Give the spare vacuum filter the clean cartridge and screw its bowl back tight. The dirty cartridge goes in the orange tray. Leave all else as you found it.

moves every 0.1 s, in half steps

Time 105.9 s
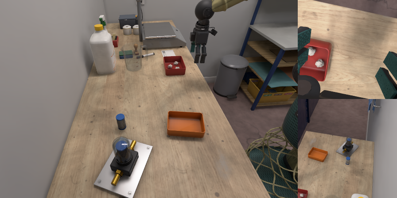C541 R564610461500600500497500400112e676509459

hold
B502500504
B506500514
B512500528
R496502495 B517501542
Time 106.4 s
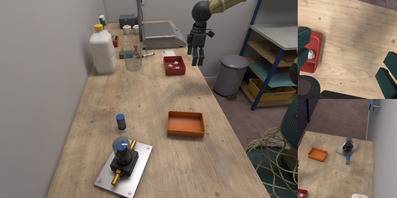C541 R557610451500600500502500400112e671509457

B522501554
R499500494 B526501562
B529502569
B531502574
B531502573
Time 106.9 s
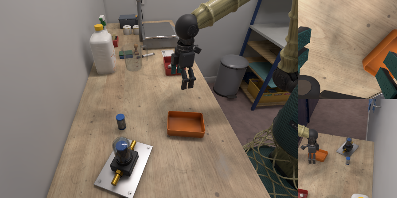C541 R533610403500600500527500404112e644510438

B530502571
B528502566
B525501557
B520501546
R502498504 B514501534
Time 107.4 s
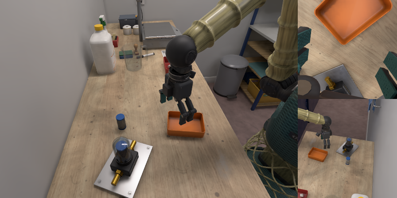C541 R523611359500600501547500412112e622510415

B509500520
R502498504
R501498506
hold
hold
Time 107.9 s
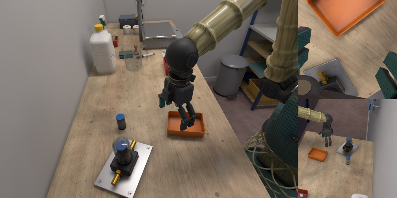C541 R522610355500600500549500413112e619509411

hold
hold
R490494494500520500469
R477490484500544500500
R464488475500566500500
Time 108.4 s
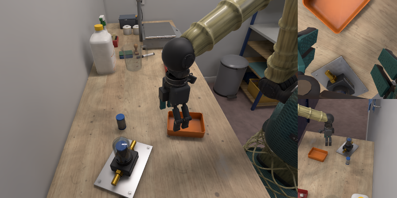C541 R519609353500600500529500404087e620510406

R455484470500582500500
R450480468500592500500
R449480467500596500500
R449482467500596500500
R450484468500596500500
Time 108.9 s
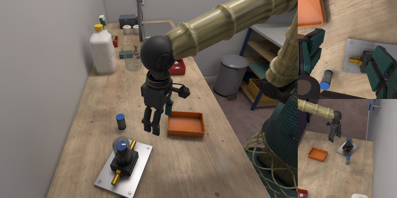C541 R505603344500600500444500417081e618518381

R449488467500594500500
R449492467500594500500e468546433
R450496468503590501500e460538462
R451498470501586502500e459538469
R451500472500584500500e456534481
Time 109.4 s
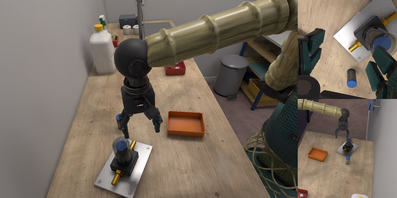C541 R492602335500600500401500487081e609529365

R455502470500584500500e456536481
R453500471500584500500
R452500469501586502500
R455500470501580502500
R466502479498562501500
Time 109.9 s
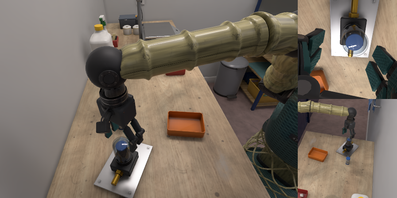C541 R480602327500600501420500559081e597542357

R479500488498538501500
hold
hold
R502500499500500500500
hold
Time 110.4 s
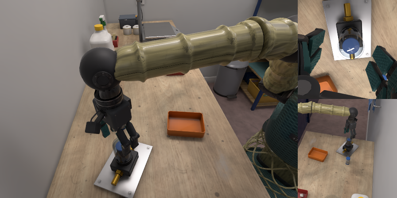C541 R478602326501600500427500568081e594545356

hold
hold
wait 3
R498516505
R497536512501500502492
R497550512
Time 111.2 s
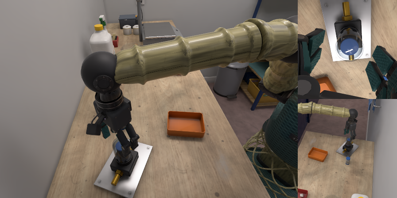C541 R477606327500600500427500568080e594545356

R498554505500500500500
R499556503
R501554502
R502540499
R502526499
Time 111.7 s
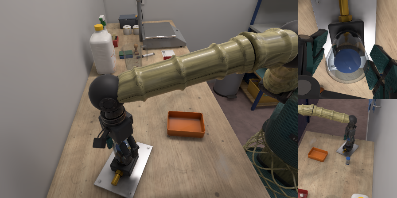C541 R477620328500600500427500568073e594547353

R500514500
hold
hold
R501498502500500500460
R501498502500500500460
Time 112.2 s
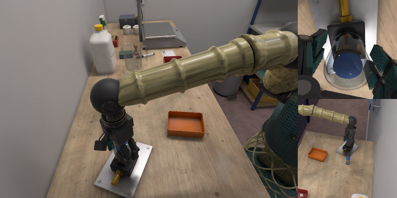C541 R477621328500600500427500568073e594547353

R500498500500500500460
R500500500500500500460
R500500500500500500490
R500500500500500500490
R500500500500500500490
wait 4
R500500500500456500500e488480536
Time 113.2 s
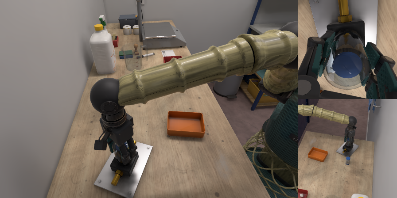C541 R477621328500600500425500566052e594547353

R500500500500412500500
R500500500498394501500
R500498500498392501500
R502498499498394501500
R502498499497396499500e478482557
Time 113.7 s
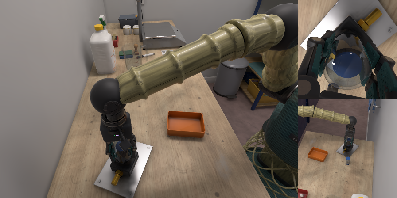C541 R477621328500600501403500475052e589541366

R502498499499396498500
R502498499500394500500
R502498499497394499500
R502498499497394499500
R502498499499396498500
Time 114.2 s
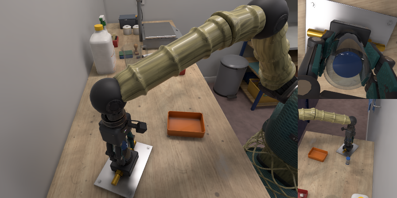C541 R477621328500600500469500405052e583539380

R502498499500396500500
R503498501499394498500
R503498501499394498500
R503498501499396498500
R503498501497396499500
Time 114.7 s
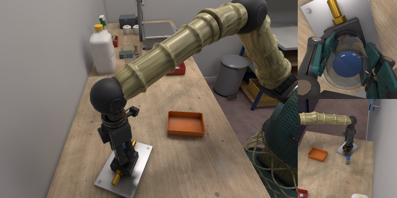C541 R477621328500600500562501421052e575539393

R503498501497394499500e467514556
R503498501499394498500
R503498501499394498500
R503496501499396498500
R501496502499396498500
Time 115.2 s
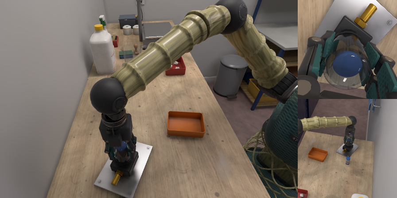C541 R477621328500600500600500509052e568544405

R501496502499396498500
R501496502499396498500
R501496502499394498500e470528539
R501496502499394498500
R501496502500396500500
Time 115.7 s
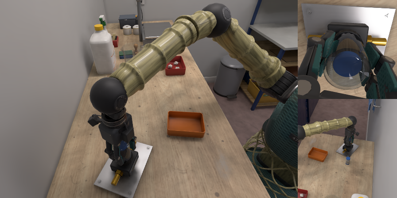C541 R477621328500600500547500588052e560550414

R501496502500396500500
R501496502500396500500
R501496502500394500500
R501496502499400498500e477530522
R501496502499424498500
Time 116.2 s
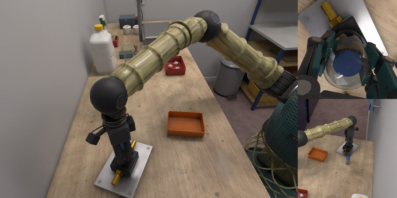C541 R477621328500600501456500590052e554557420

R501496502498450501500
R500496500498464501500
R500496500500466500500
R500496500499466498500e490516507
R502498499499468498500e473546522
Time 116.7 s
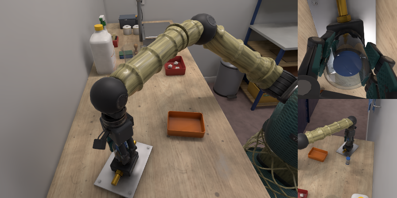C541 R477621328500600500428499569052e552560422

R501496502500480500500e471546523
hold
hold
hold
R501496502499500498516
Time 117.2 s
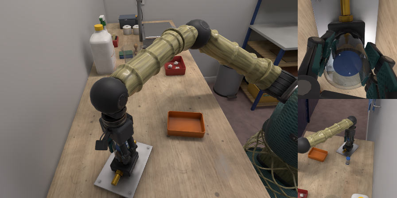C541 R477621328500600500423500564052e548566425

hold
hold
R502500499500502500500
R501502497500522500500
R501502497500562500500
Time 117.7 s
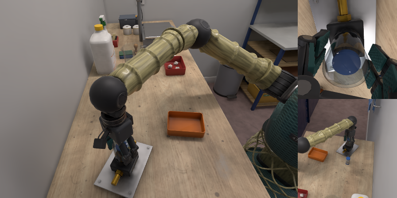C541 R477621328500600500432500573068e549566425

R502500499500592500500
R502498499500604500500e515478491
R502498499500606500500
R499500498500604500500
R502498499500604500500e516474486
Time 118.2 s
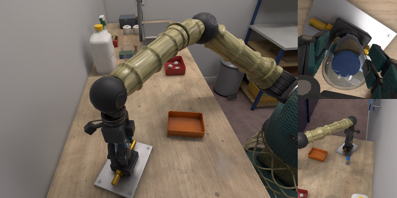C541 R477621328500600500522500598068e553559422

R504498498502606499500
R500498500502606499500
R500500500500604500500e519476480
R501498497500604500500
R500498500500604500500
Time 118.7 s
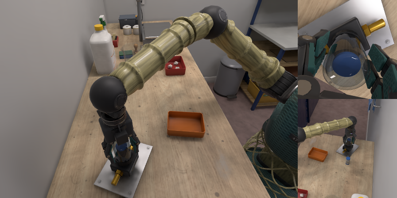C541 R477621328500600500594500535068e558552416

R502500499503604501500e521474475
R502498499502606499500
R500500500500606500500
R500500500500606500500
R502498499500604500500
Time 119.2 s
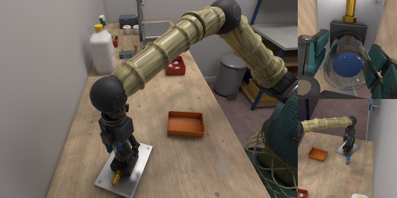C541 R477621328500600500580500440068e565545409

R502498499502604499500e526482466
R500500500502604499500
R500500500500604500500
R502498499500604500500
R502498499502604499500
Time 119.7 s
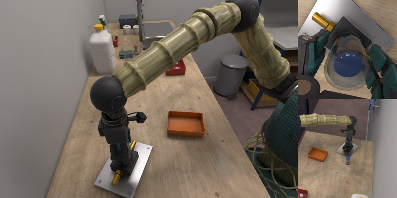C541 R477621328500600500495500400068e573540398

R499500498502604499500e525490455
R499500498500606500500
R500500500501604502500
R502500499502604499500
R502500499502606499500
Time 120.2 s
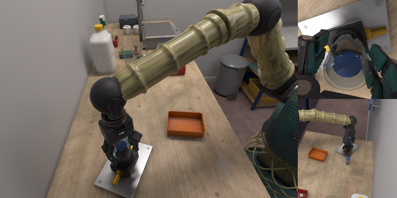C541 R477621328501600500414500450068e580538385

R500500500500604500500e525502455
R500498500500604500500
R501500502502604499500
R500502500502604499500
R501500497500604500500
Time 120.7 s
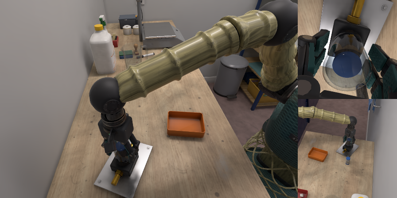C541 R477621328500600500410501544068e587540372

R502498499501586502500e516506464
R500500500503544501500
R501502502500512500500
R501502502
R500498500500498500460
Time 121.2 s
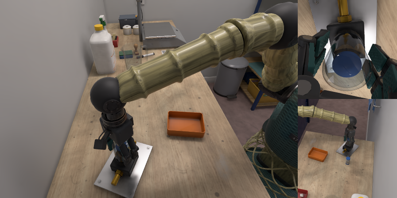C541 R477621328500600500427500569068e589541367

R502498499502498499460
R500500500500500500460
R500500500500500500460
R500500500500500500490
R500500500500500500490
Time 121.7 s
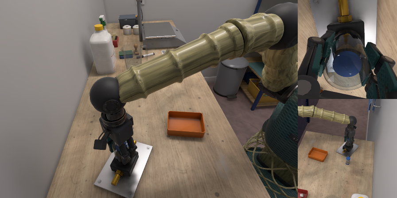C541 R477621328500600500427500568052e589541367

R500500500500480500490
R500500500500438500500
R500500500500408500500
R502500499500396500500
R502500499498394501500
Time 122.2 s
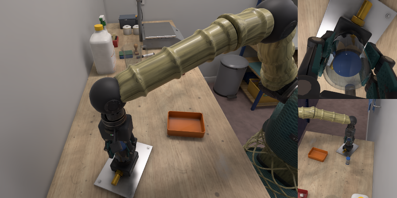C541 R477621328500600501400500505052e585539374

R502500499498396501500
R502500499498396501500
R502500499498394501500
R502500499497394499500e470502558
R502500499497394499500
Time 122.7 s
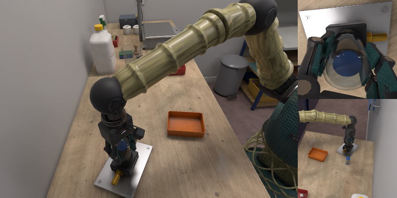C541 R477621328500600501440500420052e579538387

R502500499497396499500
R502500499498396501500
R502500499498394501500e468512553
R502500499499394498500
R502500499499396498500
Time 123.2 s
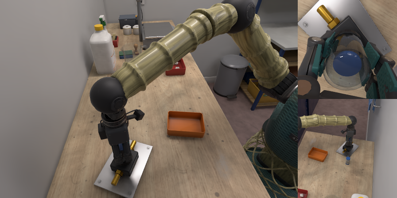C541 R477621328500600501535501406052e571541400

R502500499499396498500
R502500499497396499500
R502500499497394499500e470524543
R502500499499394498500
R502500499499394498500
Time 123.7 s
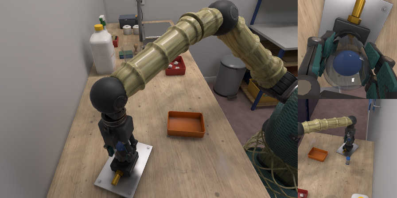C541 R477621328500600501597501477052e564547410

R502500499497396499500
R502500499497396499500e472530533
R502500499499396498500
R502500499499394498500
R502500499499394498500
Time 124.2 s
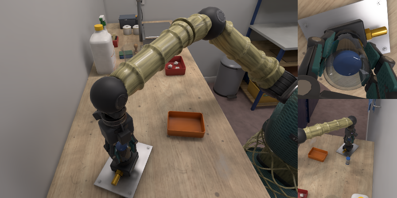C541 R477621328500600500572500569052e557554417

R502500499500396500500e475530523
R500500500500396500500
R500500500499394498500
R500500500499394498500
R501500497500396500500e482528513
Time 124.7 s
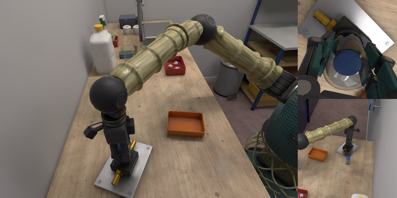C541 R477620328500600500482500598052e552561422

R501500497500396500500
R501500497500394500500
R502500499500414500500
R502500499500456500500
hold
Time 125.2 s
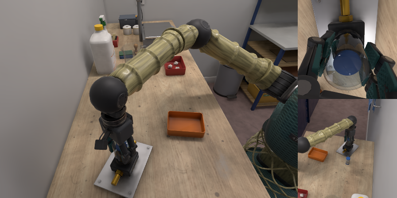C541 R477620328500600500424500565052e549566424

hold
R501500497500500500516
hold
R500500500
hold
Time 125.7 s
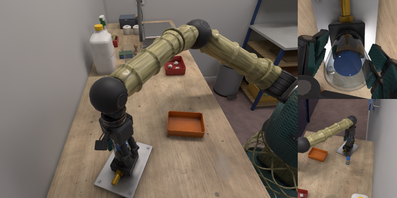C541 R477621328500600500424500565068e549566424

R500500500500504500500
R502500499500540500500e502498499
R502498499500580500500
R502498499500600500500
R502496499500606500500
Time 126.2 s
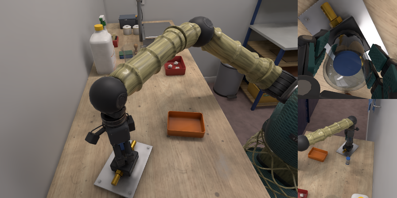C541 R477621328500600500473500596068e550563423

R502498499500606500500e515476489
R500498500500606500500
R500500500500604500500
R501500497500604500500e518476483
R502498499500604500500
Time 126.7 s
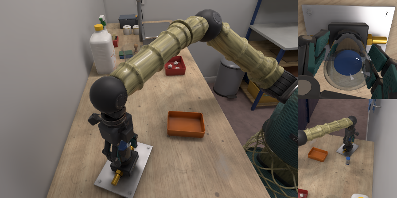C541 R477621328500600500566500575068e555556419

R501500502502604499500
R500498500502606499500e520474477
R502498499500606500500
R500498500500604500500
R500498500502604499500
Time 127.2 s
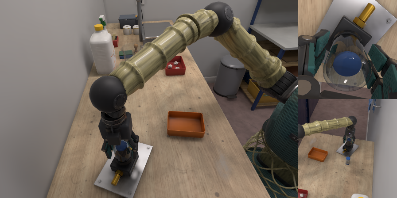C541 R477620328500600500599500486068e561549413

R501500497502604499500e525478468
R502500499501606502500
R501498502501606502500
R502498499500604500500e525482464
R501498497502604499500
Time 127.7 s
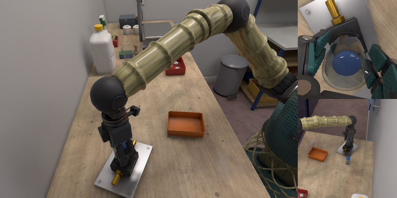C541 R477621328500600500543500410068e569543404

R498500501502606499500
R500498500500606500500
R502498499500604500500e526486461
R503498501500604500500
R500500500500604500500
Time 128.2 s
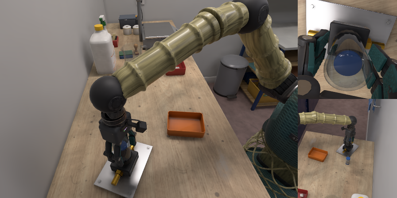C541 R477620328500600500448500415068e576539392

R502500499502604499500
R502500499502604499500e524498453
R500500500500604500500
R500498500500606500500
R500498500502606499500
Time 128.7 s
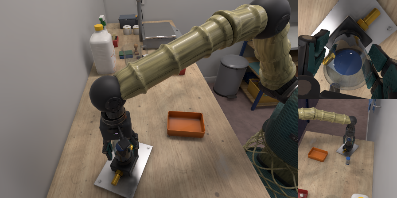C541 R477620328500600500400500497068e583538379

R499500498502604499500
R500500500500604500500
R501500502501600502500
R502498499503564501500e511506473
R501500497502524499500
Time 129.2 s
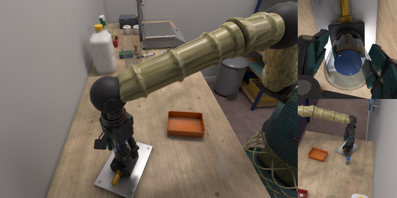C541 R477620328500600500427500568068e589541367

hold
R501500502500498500460
R502498499500498500460
R502500499500500500460
R500502500500500500460
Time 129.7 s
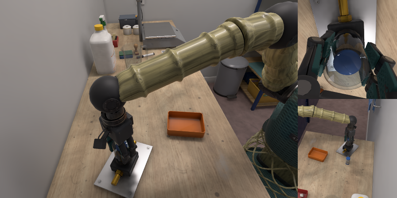C541 R477620328500600500427500569052e589540367

R500502500500494500490
R500502500500460500490
R500500500500420500490
R500500500500398500500
R502500499498394501500
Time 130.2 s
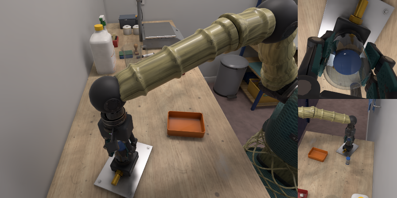C541 R477620328500600501401500515052e586539373

R502500499498396501500
R502500499498396501500
R502500499498394501500e472498558
R502498499497394499500
R502498499497394499500
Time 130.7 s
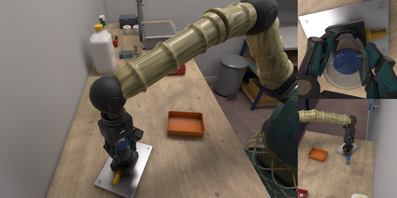C541 R477620328500600500433500426052e579538387

R502498499500394500500
R502498499500396500500
R502498499499396498500e469512552
R502498499499396498500
R502496499499394498500
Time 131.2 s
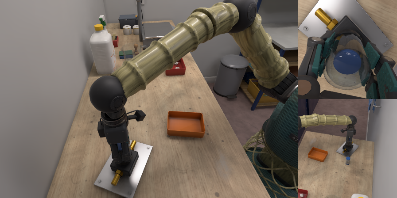C541 R477620328500600501525501403052e572541399

R502496499499394498500
R502496499497396499500
R502496499497396499500e470524543
R502496499497394499500
R502496499497394499500
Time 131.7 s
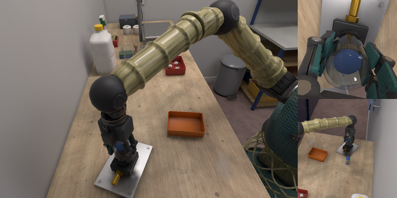C541 R477620328500600501595501468052e564546409

R502496499499396498500
R502494499499396498500e473528533
R502494499497394499500
R500494500497394499500
R500494500499396498500
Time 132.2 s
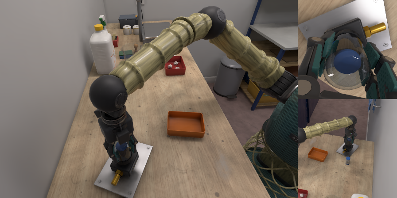C541 R477620328500600500579500561052e558553417

R502494499500396500500e478528519
R502494499500394500500
R502494499500394500500
R502494499498396501500
R502494499497396499500e481528516
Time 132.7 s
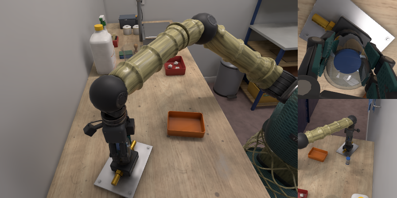C541 R477620328500600501492499600052e553560422

R500492500499396498500
R502492499498394501500
R501492497498400501500e484526514
R501492497498434501500
hold
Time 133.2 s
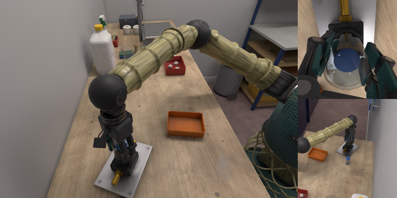C541 R477618328500600500424500565052e548566424

R502500499
hold
hold
hold
R502474499e499502498
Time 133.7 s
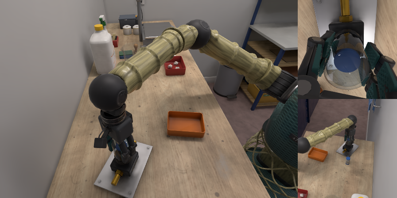C541 R477618328500600500424500565052e548566425

R502446499e497502495
R503426501e496504491
R504416500e497506488
R516416501500502500500e505492491
R536428505502508499500e514476507
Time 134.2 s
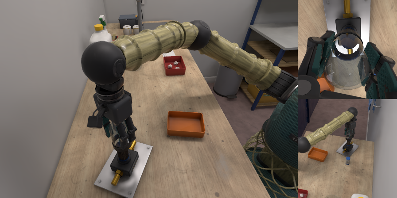C541 R479598328500600500425500566052e548566423

R567458510502516499500
R591488515500522500500
R601504517499524498500
R603504518499524498500e520480566
R604506515501526497500e521482559
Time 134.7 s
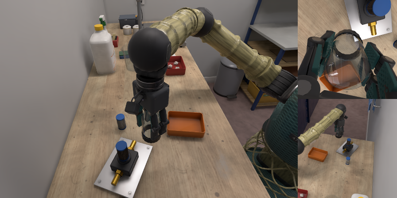C541 R504596332499600500440499580052e554559439

R604508515501526497500e521482554
R600522515501524497500e519488551
R590540513499520498500
R564568509499516498500
R538582506499510498500
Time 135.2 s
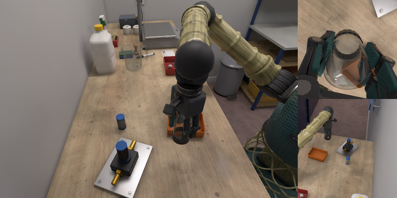C541 R526607336499600500456500590052e558556451

R516578501501504497500
R506558499e485522505
R502530499
hold
hold
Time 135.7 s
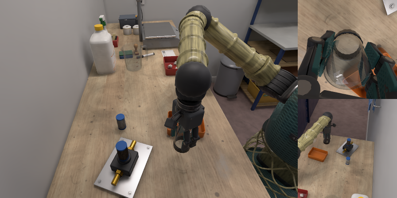C541 R527617336500600500457500590052e556560453

R502498499
R502504499
R500528500
R500552500
R500564500
R500558500
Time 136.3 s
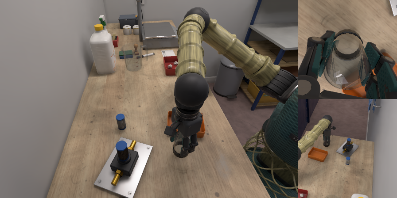C541 R527627336500600500457500590052e554563453

R502544499
R502530499e490516502
R502514499
hold
hold
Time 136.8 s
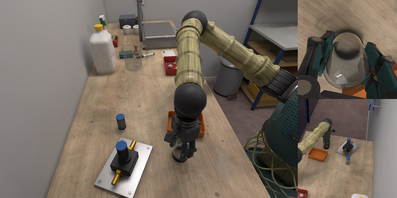C541 R527633336500600500457500590052e552565453

R500506500499500498529
hold
hold
hold
hold
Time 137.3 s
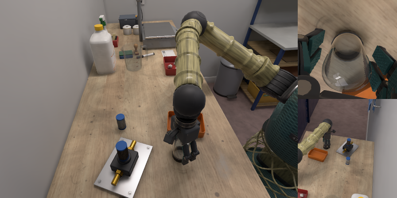C541 R527634336500600500457500590081e552566454

hold
R502484499
R502456499
R502426499
R502402499e521468497
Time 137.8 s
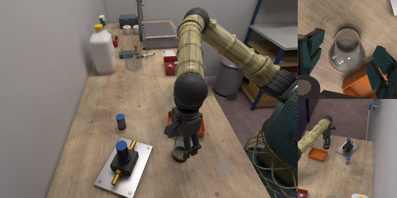C541 R527623336500600500457501590081e554562454

R485402496e516472488
R454416491e508480474
R425446487e495494462
R404476484e484508452
R389496481e478516444
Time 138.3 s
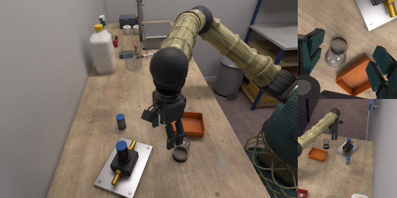C541 R510607333501600500457501590081e555559446

R387502480e478518440
R387502480e478522435
R389500481e478524431
R401500483e482522433
R421502487e487518444
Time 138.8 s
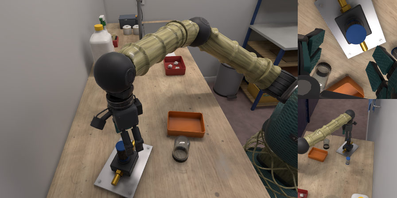C541 R482606329502600500457501590081e549565428

R450502493e492514464
R479502497
hold
hold
hold
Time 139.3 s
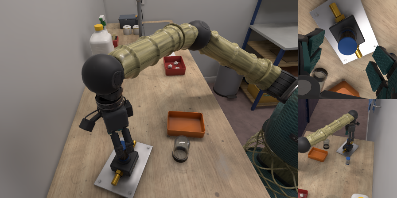C541 R477607328501600500457500590081e548567423

hold
R500518500501500502479
R500536500
R500546500
R500546500
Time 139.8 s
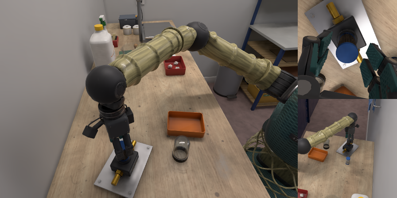C541 R477614328500600500457500590060e547568425

R502538499
R501526497
R502514499
hold
R500498500
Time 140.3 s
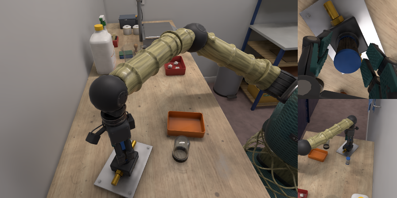C541 R477619328500600500457500590060e546570426

R499498498500500500460
R501500497500500500460
R502500499500500500460
R501498502500500500460
R500500500500500500490
R502498499500500500490
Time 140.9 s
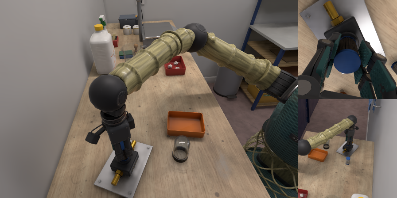C541 R477619328500600500457500590033e546570426

R502498499500500500490
hold
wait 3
R500474500e501498497
R503446501
R515432508
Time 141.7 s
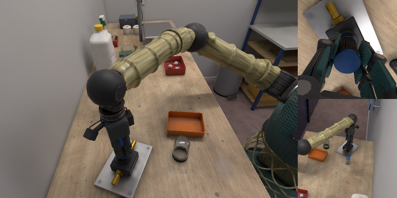C541 R477614328500600500457500590033e547569425

R531438519
R556462540
R580488557e519482597
R592498567e521492610
R594498568e524494606
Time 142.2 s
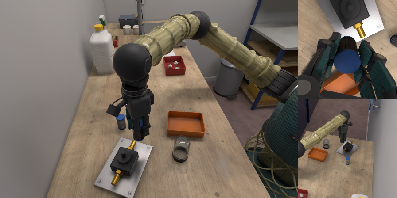C541 R493606340499600500457500590033e552562444

R595498566e526496598
R595498566e528498593
R593500566e529502590
R592500565e530506587
R595500566e531512585
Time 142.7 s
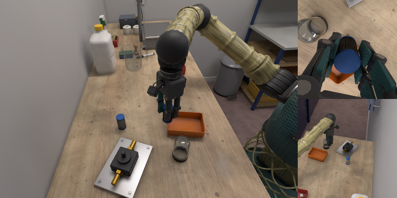C541 R518605358499600500457500590033e560562470

R592506565e530516581
R580530557e522526574
R565558544
R539568526
R516556510
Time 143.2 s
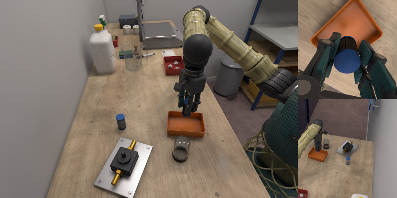C541 R537616371499600500457500590033e565569488

R504534500
hold
hold
R500498500
hold
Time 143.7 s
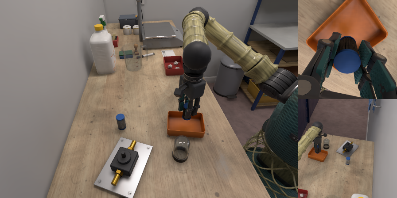C541 R537620371500600500457500590033e565570488

hold
R500522496
R498544492
R498554492
R498548492e488518497
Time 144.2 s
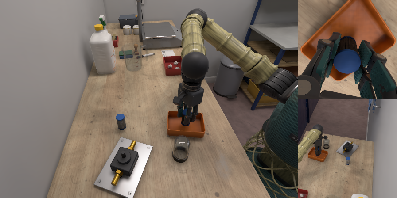C541 R537629370500600500457500590033e563572487

R500536496e489518501
R501526497500500500519
R500514500
hold
hold
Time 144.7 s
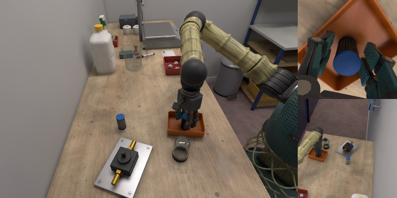C541 R536634370500600500457500590052e561574487

hold
hold
R502472499
R497446499
R485426501
R465426501500500500529
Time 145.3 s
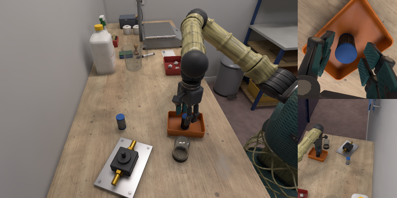C541 R535624370500600500457500590052e563571487

R433452503e494494483
R407486504e483508477
R392504505e479510474
R392506507e477508471
R394504506e478506468
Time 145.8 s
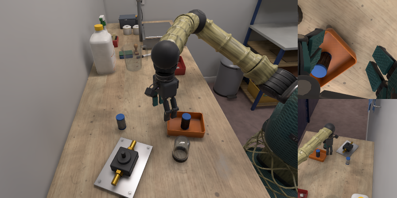C541 R511618371501600500457500590081e559571480

R392504505e477508465
R392506505
R392506507
R394504506
R398504504
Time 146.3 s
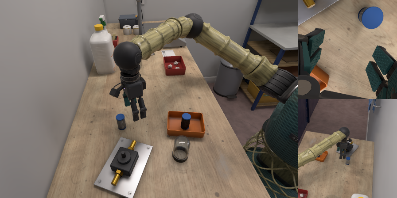C541 R485619373501600500457501590081e553573469

R416504504e478512457
R439504502
R468502502
hold
hold
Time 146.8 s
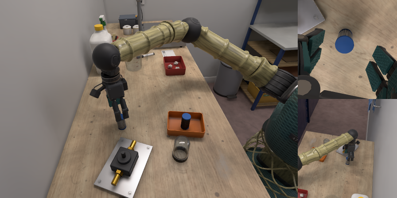C541 R468620373501600500457500590081e549575461

hold
R502522495
R505544491500500500479
R506558493
R503558496
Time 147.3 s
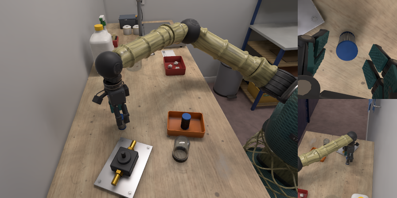C541 R469628372500600500457500590061e549577462

R502548499e492524511
R502534499
R500518500
hold
hold
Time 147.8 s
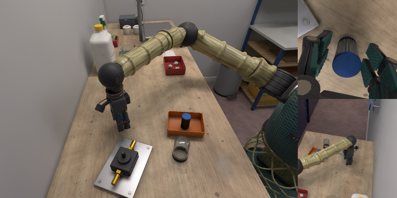C541 R469636372500600500457500590060e547580463

R502498499500500500460
R502500499500500500460
R502500499500500500460
R502498499500500500460
hold
hold
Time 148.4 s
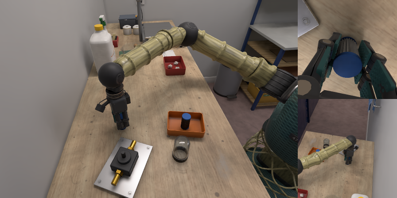C541 R469636372500600500457500590032e547580463

hold
hold
R502474499
R501446497
R503420496
R503406492e510468480
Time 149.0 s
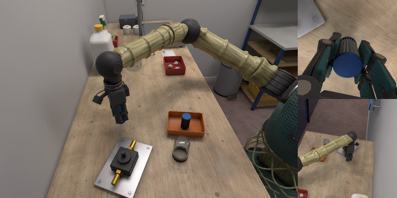C541 R469623372500600500457500590032e549576462

R505404473e507466463
R509416449e504466447
R512442423e499470432
R518466407e495478425
R518486398e495486423
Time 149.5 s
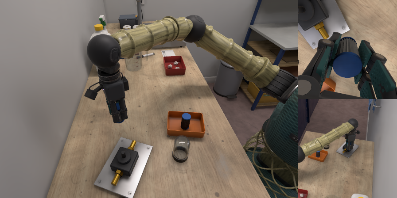C541 R472607354501600500457500590032e549568447

R518496398e495490423
R518500398e495494423
R516500404e497496424
R513500421e500498438
R511500444e499502456
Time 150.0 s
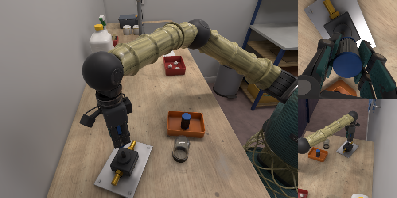C541 R476607330500600501457500590032e548566426

R507500472
R503500492
hold
hold
R502520499
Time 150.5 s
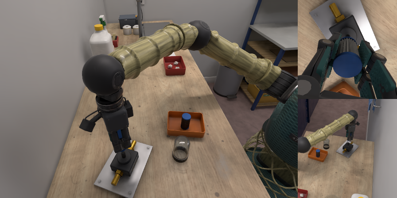C541 R477607328500600500457500590032e548567423

R502540499
R500542500
R501530502
R502522499
R502520499
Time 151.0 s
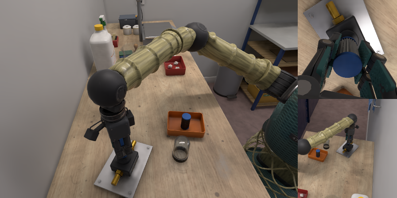C541 R477616328500600500457500590032e547569425

hold
hold
hold
hold
R500510500
R500520500
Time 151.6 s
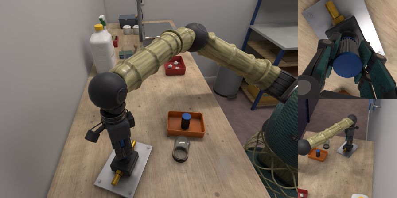C541 R477618328500600500457500590032e546570426

R499524498
R499520498500500500528
R502512499
hold
hold
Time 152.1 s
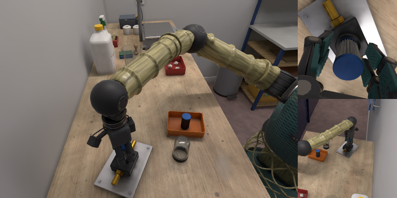C541 R477623328500600500457500590061e546571426

hold
hold
hold
hold
R500474500e502498499
R502448499
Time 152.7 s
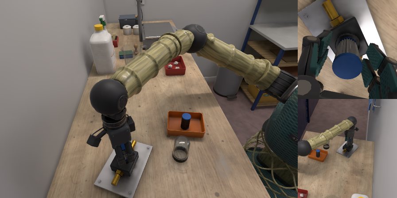C541 R477621328500600500457500590061e546571426

R511426499
R525420501500500500521
R554450507
R584490513e515480559
R597512518e514488571
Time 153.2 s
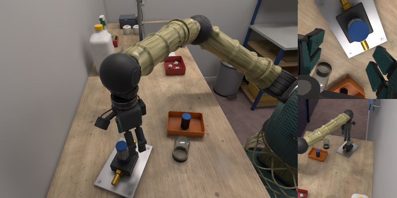C541 R488607330500600500457500590082e550563432

R599516517e516488566
R602514514e517486559
R602516514e517488554
R598516516e514490549
R594516516e514492544
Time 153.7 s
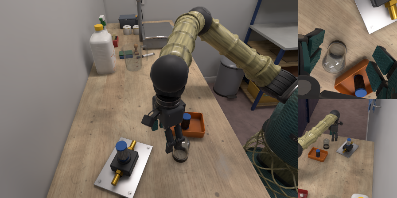C541 R512611334499600500457500590082e555560448

R578512512e511494532
R557510508e508498523
R529506504
hold
R502500499
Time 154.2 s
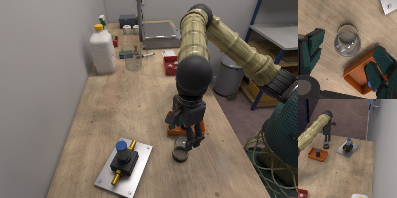C541 R527613336500600500457500590082e557559453

hold
hold
hold
R500518500500500500491
R500538500
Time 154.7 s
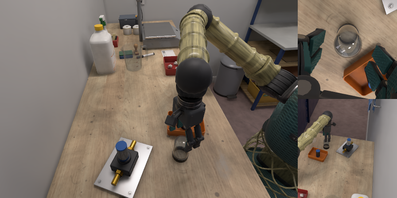C541 R527616336500600500457500590074e556559453

R500552500
R500556500
R502556499e486522502
R502552499e486522502
R502542499e490516502
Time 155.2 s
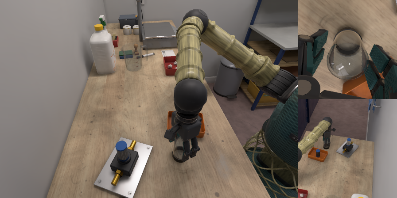C541 R527631336501600500457500590073e553564453

R500528500
R502512499
R502504499
hold
R500500500500500500460
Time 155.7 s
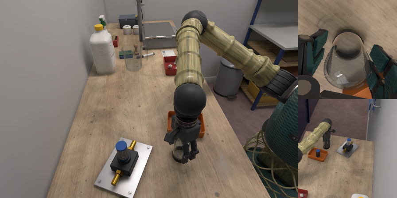C541 R527633336500600500457500590072e552565453

R500500500500500500460
R500500500500500500460
R502500499500500500460
R502500499500500500490
R502500499500500500490
R502500499500500500490
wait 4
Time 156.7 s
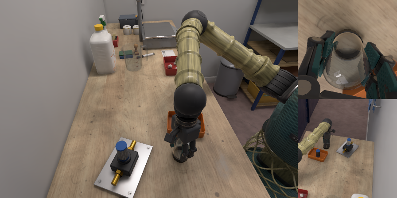C541 R527633336500600500457500590052e552565454

R500472500
R500442500
R502412499e516474497
R501398497e519470493
R495392498e521466488
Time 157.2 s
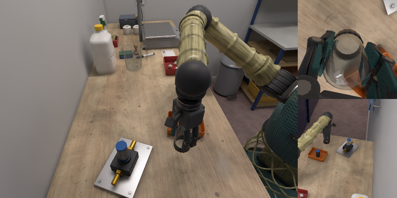C541 R527614336500600500457501590052e556560453

R488394497501498502500e519468484
R462408494501492502500
R435428489502486499500
R411460485502484499500
R397484482501482502500
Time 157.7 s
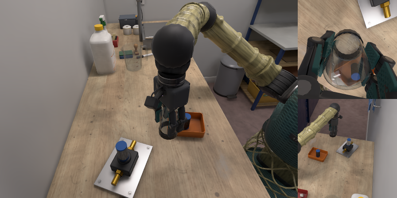C541 R511595334501600500448500585052e557555445

R392496482499480503500e473526442
R391502481499478503500e470530437
R391504481501478502500e474530431
R397504482501480502500
R415504485499484503500
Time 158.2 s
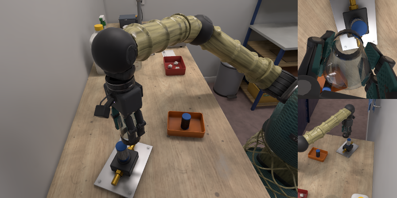C541 R483594329502600500433501574052e551562426

R439504489499488503500
R469502495
R490502498
hold
R500500500501500502500
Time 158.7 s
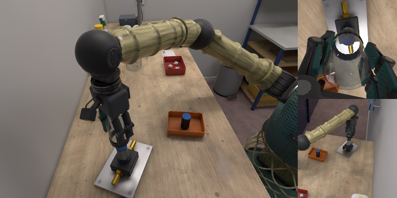C541 R477594328500600500430500571052e550564420

R500504500
R500522500500498500500
R500542500500494500500
R500560500500492500500
R502564499500492500500e483528521
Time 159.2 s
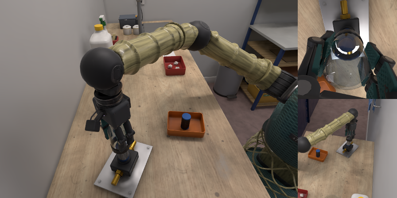C541 R477605328500600500427500568052e548567423

R502564499500492500500
R500562500499494498500
R500548500499496498500
R502532499
R502524499
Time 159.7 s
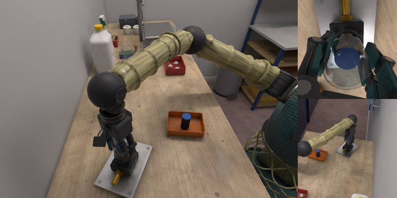C541 R477618328501600500424500565052e545572426

R502522499
R500514500
hold
hold
R500506500500542500500e500498500
R500506500500586500500
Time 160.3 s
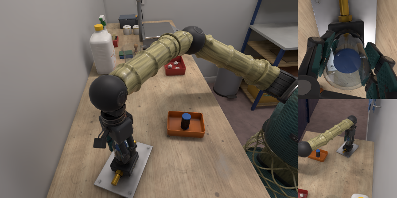C541 R477620328500600500432500574052e545573427

R500506500502604499500e508484494
R499506498502608499500
R500506500502608499500
R500506500502606499500e512480492
R500506500502606499500
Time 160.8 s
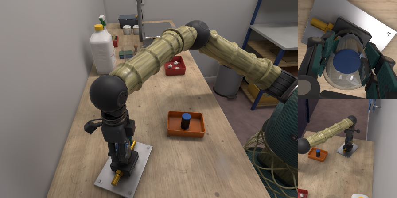C541 R477620328500600499524501597052e548567425

R500504500502606499500
R500504500502606499500e513478490
R500504500502606499500
R500504500502606499500
R500504500501608497500e516478482
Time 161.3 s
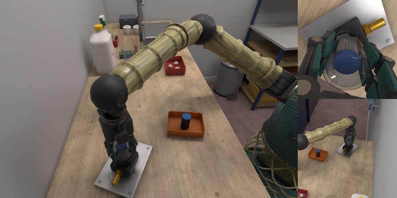C541 R477620328499600499594501534052e552560423

R500504500501606497500
R500504500501606497500
R500504500503606496500e518478478
R500504500503606496500
R501504502501606497500
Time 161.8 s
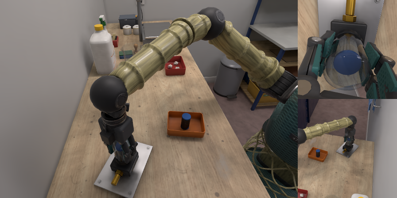C541 R477620328500600500579500439052e557553417

R501504502500606500500e521476479
R503504501502604499500
R503502501501604497500
R502502499501606497500e521478470
R502502499502606499500
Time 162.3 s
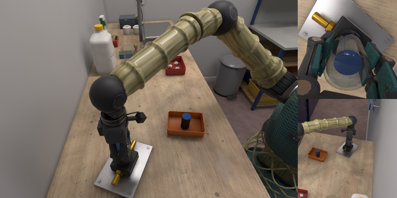C541 R477620328500600500493500400052e564547410

R503502501502606499500
R502502499502604499500e527480463
R502502499502604499500
R502502499502604499500
R502502499502606499500e528486456
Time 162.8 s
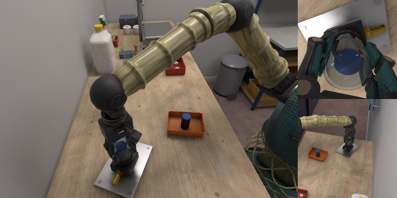C541 R477620328500600499413499451052e571541400

R502502499504606498500
R500502500504604498500
R502502499501604497500e525492450
R500502500501606497500
R500502500502598499500e522498454
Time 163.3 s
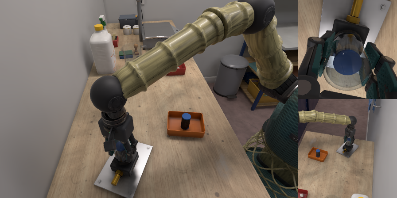C541 R477620328500600499411500546052e579538388

R500500500502562499500
hold
hold
hold
R500500500500500500516
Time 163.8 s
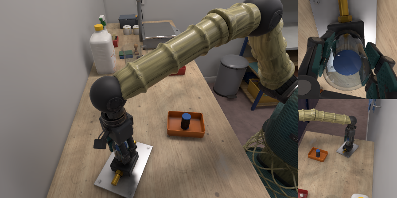C541 R477620328500600500427500568052e581538384

hold
hold
R502500499
R502500499500476500500
R500500500500434500500
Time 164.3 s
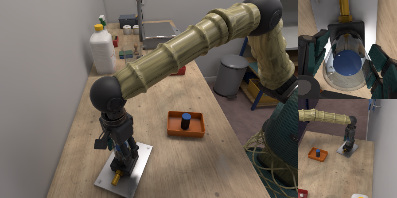C541 R477620328500600500423500563068e580538385

R500500500500404500500
R500500500500396500500e471508551
R502498499500396500500
R500498500500396500500
R500498500498396501500e471514547
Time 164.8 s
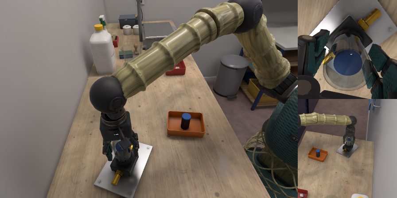C541 R477621328500600501403500474068e573540397

R502500499498396501500
R501500502500394500500
R502500499500394500500e470522539
R501500497500396500500
R500500500500396500500
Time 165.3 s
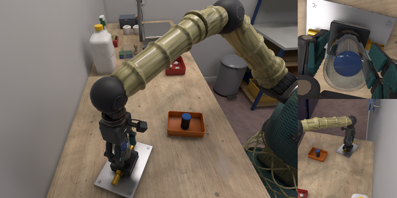C541 R477621328500600500468500405068e566545408

R500498500500394500500e471526536
R502500499500396500500
R498500501500396500500
R502500499500396500500
R502500499500396500500e473530528
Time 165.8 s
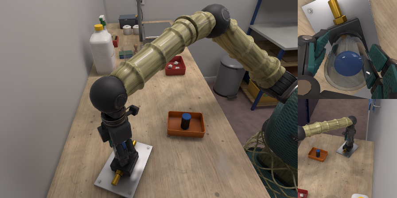C541 R477621328500600500562501422068e559551415

R500500500500396500500
R500500500499394498500
R501500497500394500500
R502498499500396500500e480528518
R502500499500396500500
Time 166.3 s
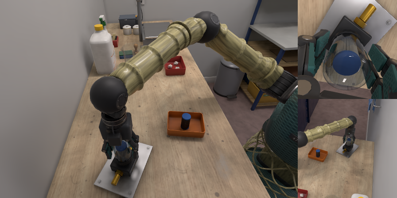C541 R477620328500600500600500509068e553559421

R498502501498396501500
R502500499500396500500e483528515
R502498499500394500500
R499500498500394500500
R499500498500394500500e485526509
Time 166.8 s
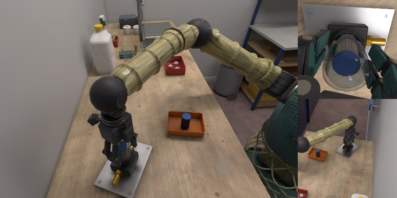C541 R477621328500600500547500588068e549566424

R502498499500396500500
R501500502500396500500
R502500499500396500500e488524508
R501500497500396500500
R500500500500394500500
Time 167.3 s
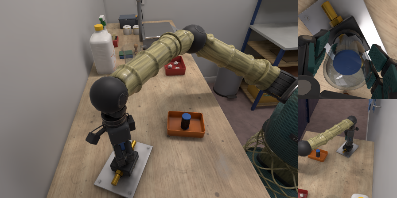C541 R477621328500600500453500588068e545572426

R500498500500418500500
R502498499500462500500
R502500499500490500500
Re495508504
R500500500500502500460
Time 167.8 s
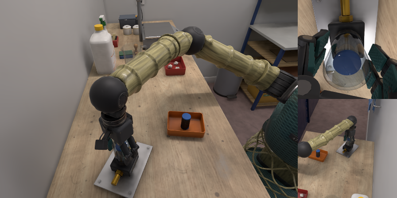C541 R477620328500600500423500564068e544574427

R499500498500502500460
R501500497500500500460
hold
hold
R500498500500500500460
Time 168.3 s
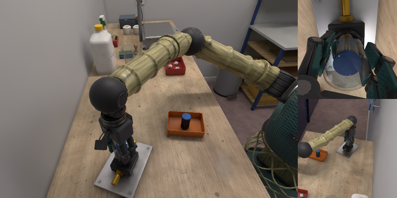C541 R477621328500600500424500565052e544574427

R500500500500500500490
R500500500500500500490
R500500500500524500490
R500500500500566500500
R502500499500596500500e510482498
R502500499500604500500
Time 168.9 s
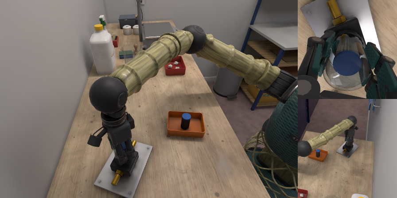C541 R477621328500600500457500590052e545572427

R502500499500604500500
R502500499500606500500e511480495
R502500499500606500500
R502500499500604500500
R502500499500604500500e514478491
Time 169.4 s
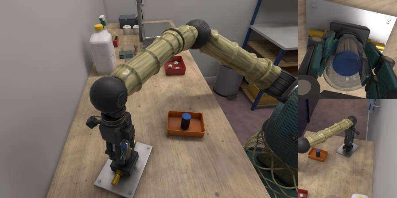C541 R477621328500600500551500586052e549565425

R502498499500606500500
R502498499500606500500
R502498499502604499500e516476486
R502498499502604499500
R500498500501606497500
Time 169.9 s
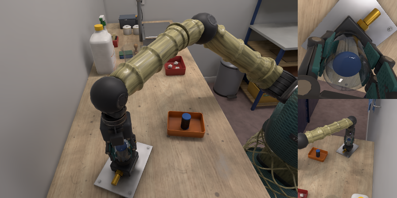C541 R477621328499600500600501504052e553559422

R500498500501606497500e517476481
R500498500501604497500
R500498500499604498500e518478478
R500498500500606500500
R500498500500606500500e521476475
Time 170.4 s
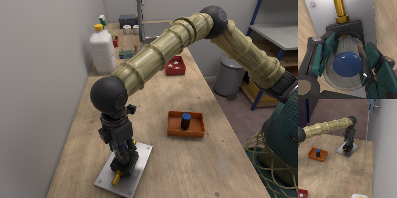C541 R477621328500600500558500419052e559552416

R500498500500606500500
R500498500499606498500
R500498500500604500500e521478470
R500498500502604499500
R500498500502604499500
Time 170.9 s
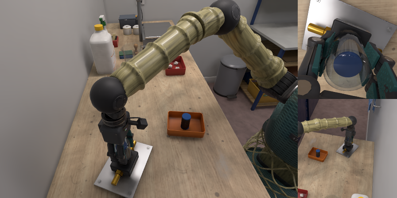C541 R477621328500600499464500407052e565545408

R500498500502606499500e529478462
R500498500503606501500
R501498502502606499500e529482458
R500498500502604499500
R501498502504604498500e526490452
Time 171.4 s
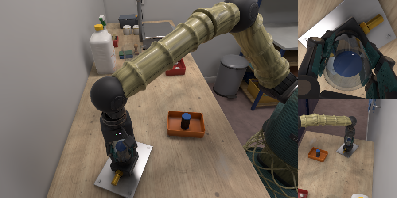C541 R477621328500600499402499479052e573540398

R500498500504604498500
R501498502502606499500
R501498502502606499500e525496450
R501498502501582497500
R501498502501538497500
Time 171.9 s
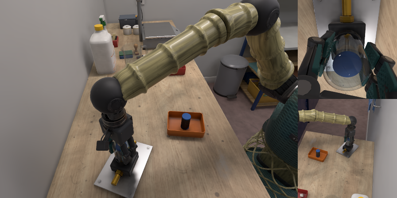C541 R477621328500600500424500565052e580538386

hold
R501498502500500500500
hold
hold
R501498502500498500516
hold
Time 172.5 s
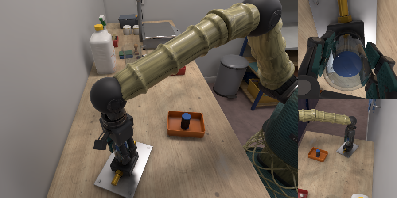C541 R477621328500600500427500569055e580538385

hold
hold
R501502497500476500500
R502500499500434500500
R500500500500406500500
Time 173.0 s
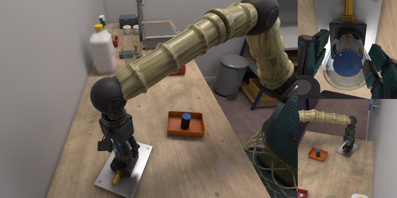C541 R477621328500600500413500550068e579538388

R500500500500396500500e468508550
R502500499500394500500
R500498500500396500500
R502498499500396500500e470516545
R502500499500396500500
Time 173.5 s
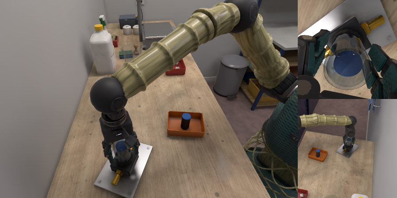C541 R477621328500600501410500456068e571541400

R500500500499396498500
R499500498499394498500e470524540
R499500498498394501500
R501500502498396501500
R503500501500396500500e473526533
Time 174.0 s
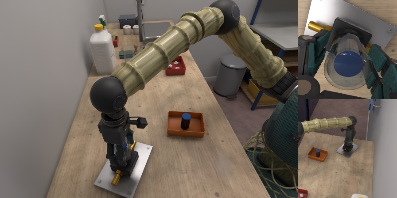C541 R477621328500600500488500401068e564547410

R501500497500394500500
R499500498500396500500
R500500500500396500500e475526527
R502498499500396500500
R500500500500394500500
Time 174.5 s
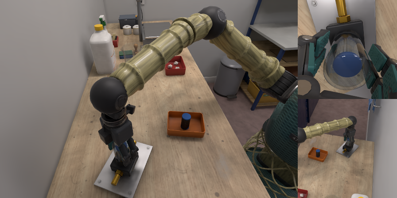C541 R477621328500600500576500435068e557554417

R502502499500394500500e477530522
R502500499498396501500
R500500500500396500500
R500498500500396500500e483528515
R501500497500396500500
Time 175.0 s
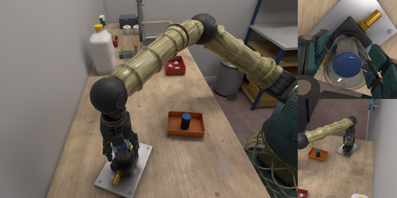C541 R477621328500600500596500528068e552561422

R500502500500394500500
R500500500500394500500e484526514
R502498499500396500500
R500500500500396500500
R500500500500396500500e485528511
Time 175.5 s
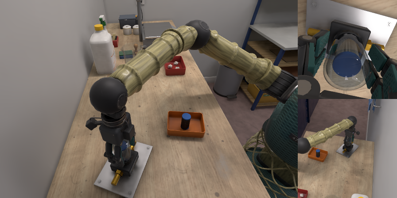C541 R477621328500600500529500596068e548567425

R502500499500394500500
R500500500498394501500
R502500499500396500500e490522507
R502498499500396500500
R499500498500418500500
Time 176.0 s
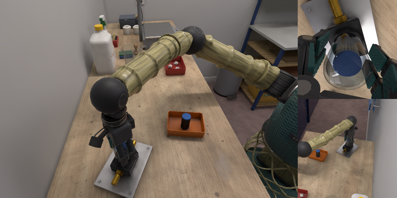C541 R477621328500600500436500577068e544574427

R500500500500460500500
hold
hold
R502500499500502500460
R502500499500500500460
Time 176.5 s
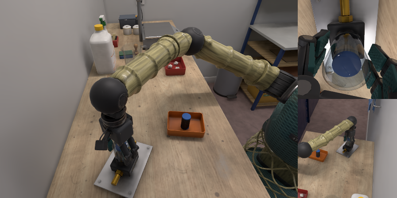C541 R477621328500600500424500565062e544574427

R502498499500500500460
R500498500500500500490
R500498500500524500490
R500498500500566500490e504492498
R500498500500596500500
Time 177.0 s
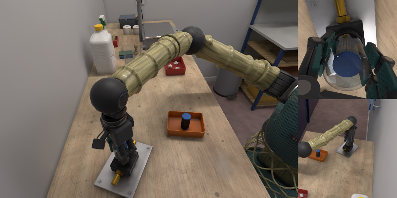C541 R477621328500600500440500580052e544573427

R500498500500604500500
R500498500500606500500e510480493
R500498500500606500500
R500498500500606500500
R500498500500606500500e511478490
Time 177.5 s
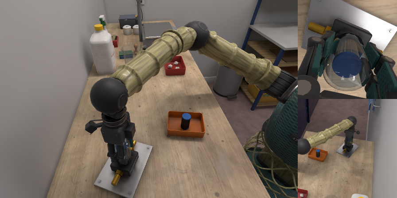C541 R477622328500600500534500594052e548567425

R500498500502606499500
R500498500502604499500
R500498500502604499500e516476488
R500498500502606499500
R500498500502606499500
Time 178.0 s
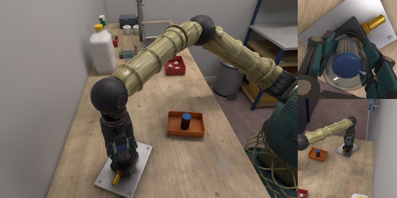C541 R477622328500600499597500523052e552561423

R500498500502604499500e516476483
R500498500501606497500
R500498500501606497500
R500498500501604497500e520476477
R500498500502604499500
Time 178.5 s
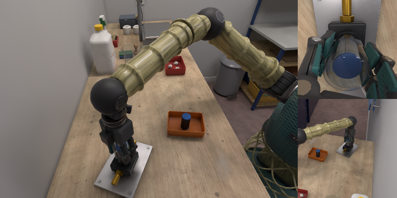C541 R477622328500600500573500432052e557554417

R500498500500606500500e522476476
R502498499500606500500
R500498500500606500500
R500498500500604500500e524476471
R500498500500604500500
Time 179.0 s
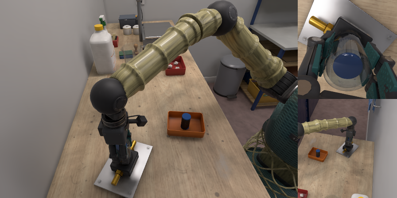C541 R477622328500600500483500401052e563547410

R500498500502606499500e525480468
R502498499502606499500
R502498499502606499500
R502498499502604499500
R500498500502604499500e528486456
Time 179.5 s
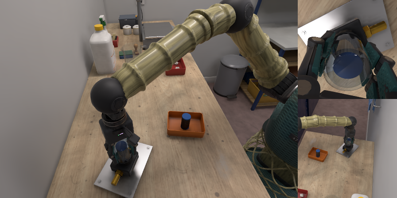C541 R477622328500600499408499460052e571541400

R500498500504606498500
R500498500504606498500e526490452
R500498500502596499500
R500498500500580500500
R500498500500564500500
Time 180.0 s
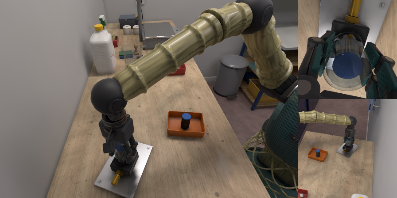C541 R477622328500600500412500547052e578538389

R500498500502550499500
R500498500502534499500
hold
hold
hold
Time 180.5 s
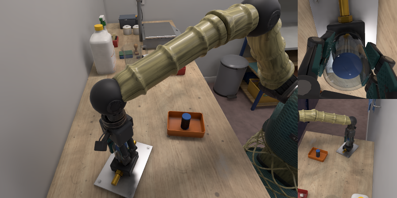C541 R477622328500600500426500567052e580538385

R501498502500516500500e509500487
R501498502500526500500e517500470
R500498500500522500500
hold
hold
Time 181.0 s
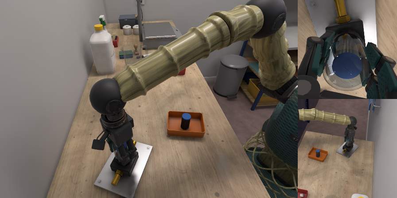C541 R477622328500600500433500574053e582539381

R501498502501506502528
hold
hold
R502498499
R501496497
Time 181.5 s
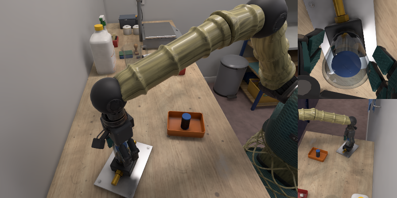C541 R477621328500600500435500576081e582538381

R500476500e514500478
R501446502e520494477
R504414498500498500500e519488493
R511402504500494500531
R534414520500474500500
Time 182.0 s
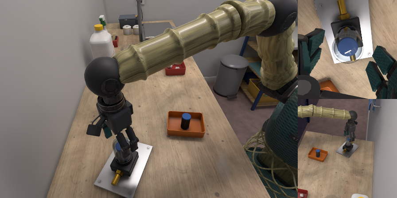C541 R478605329500600500433500575082e587536379

R562432533500452500500
R581448541500440500500
R582464543500438500500e558440576
R565478534501448497500
R545486525501464497500
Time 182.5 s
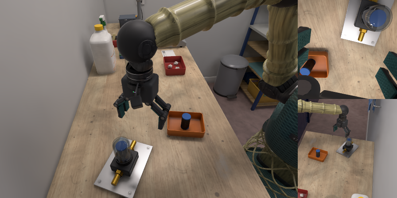C541 R496593339499600500406499534112e601520396

R523494511501482497500
hold
hold
R499502498500500500500
hold
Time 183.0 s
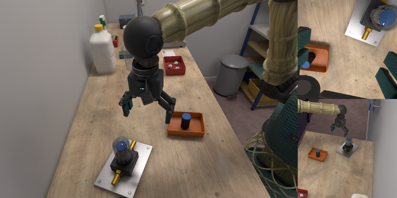C541 R499592340500600500403500526112e603519398

hold
hold
hold
hold
hold
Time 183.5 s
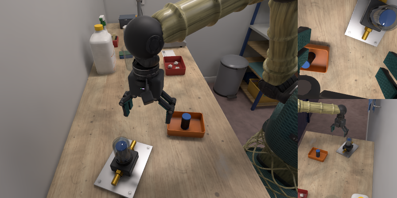C541 R499592340500600500403500526112e603519398

hold
hold
hold
hold
hold
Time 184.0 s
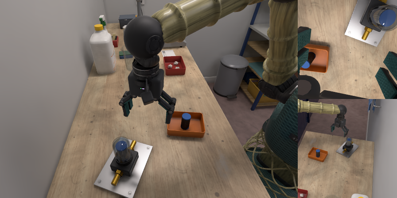C541 R499592340500600500403500526112e603519398

done
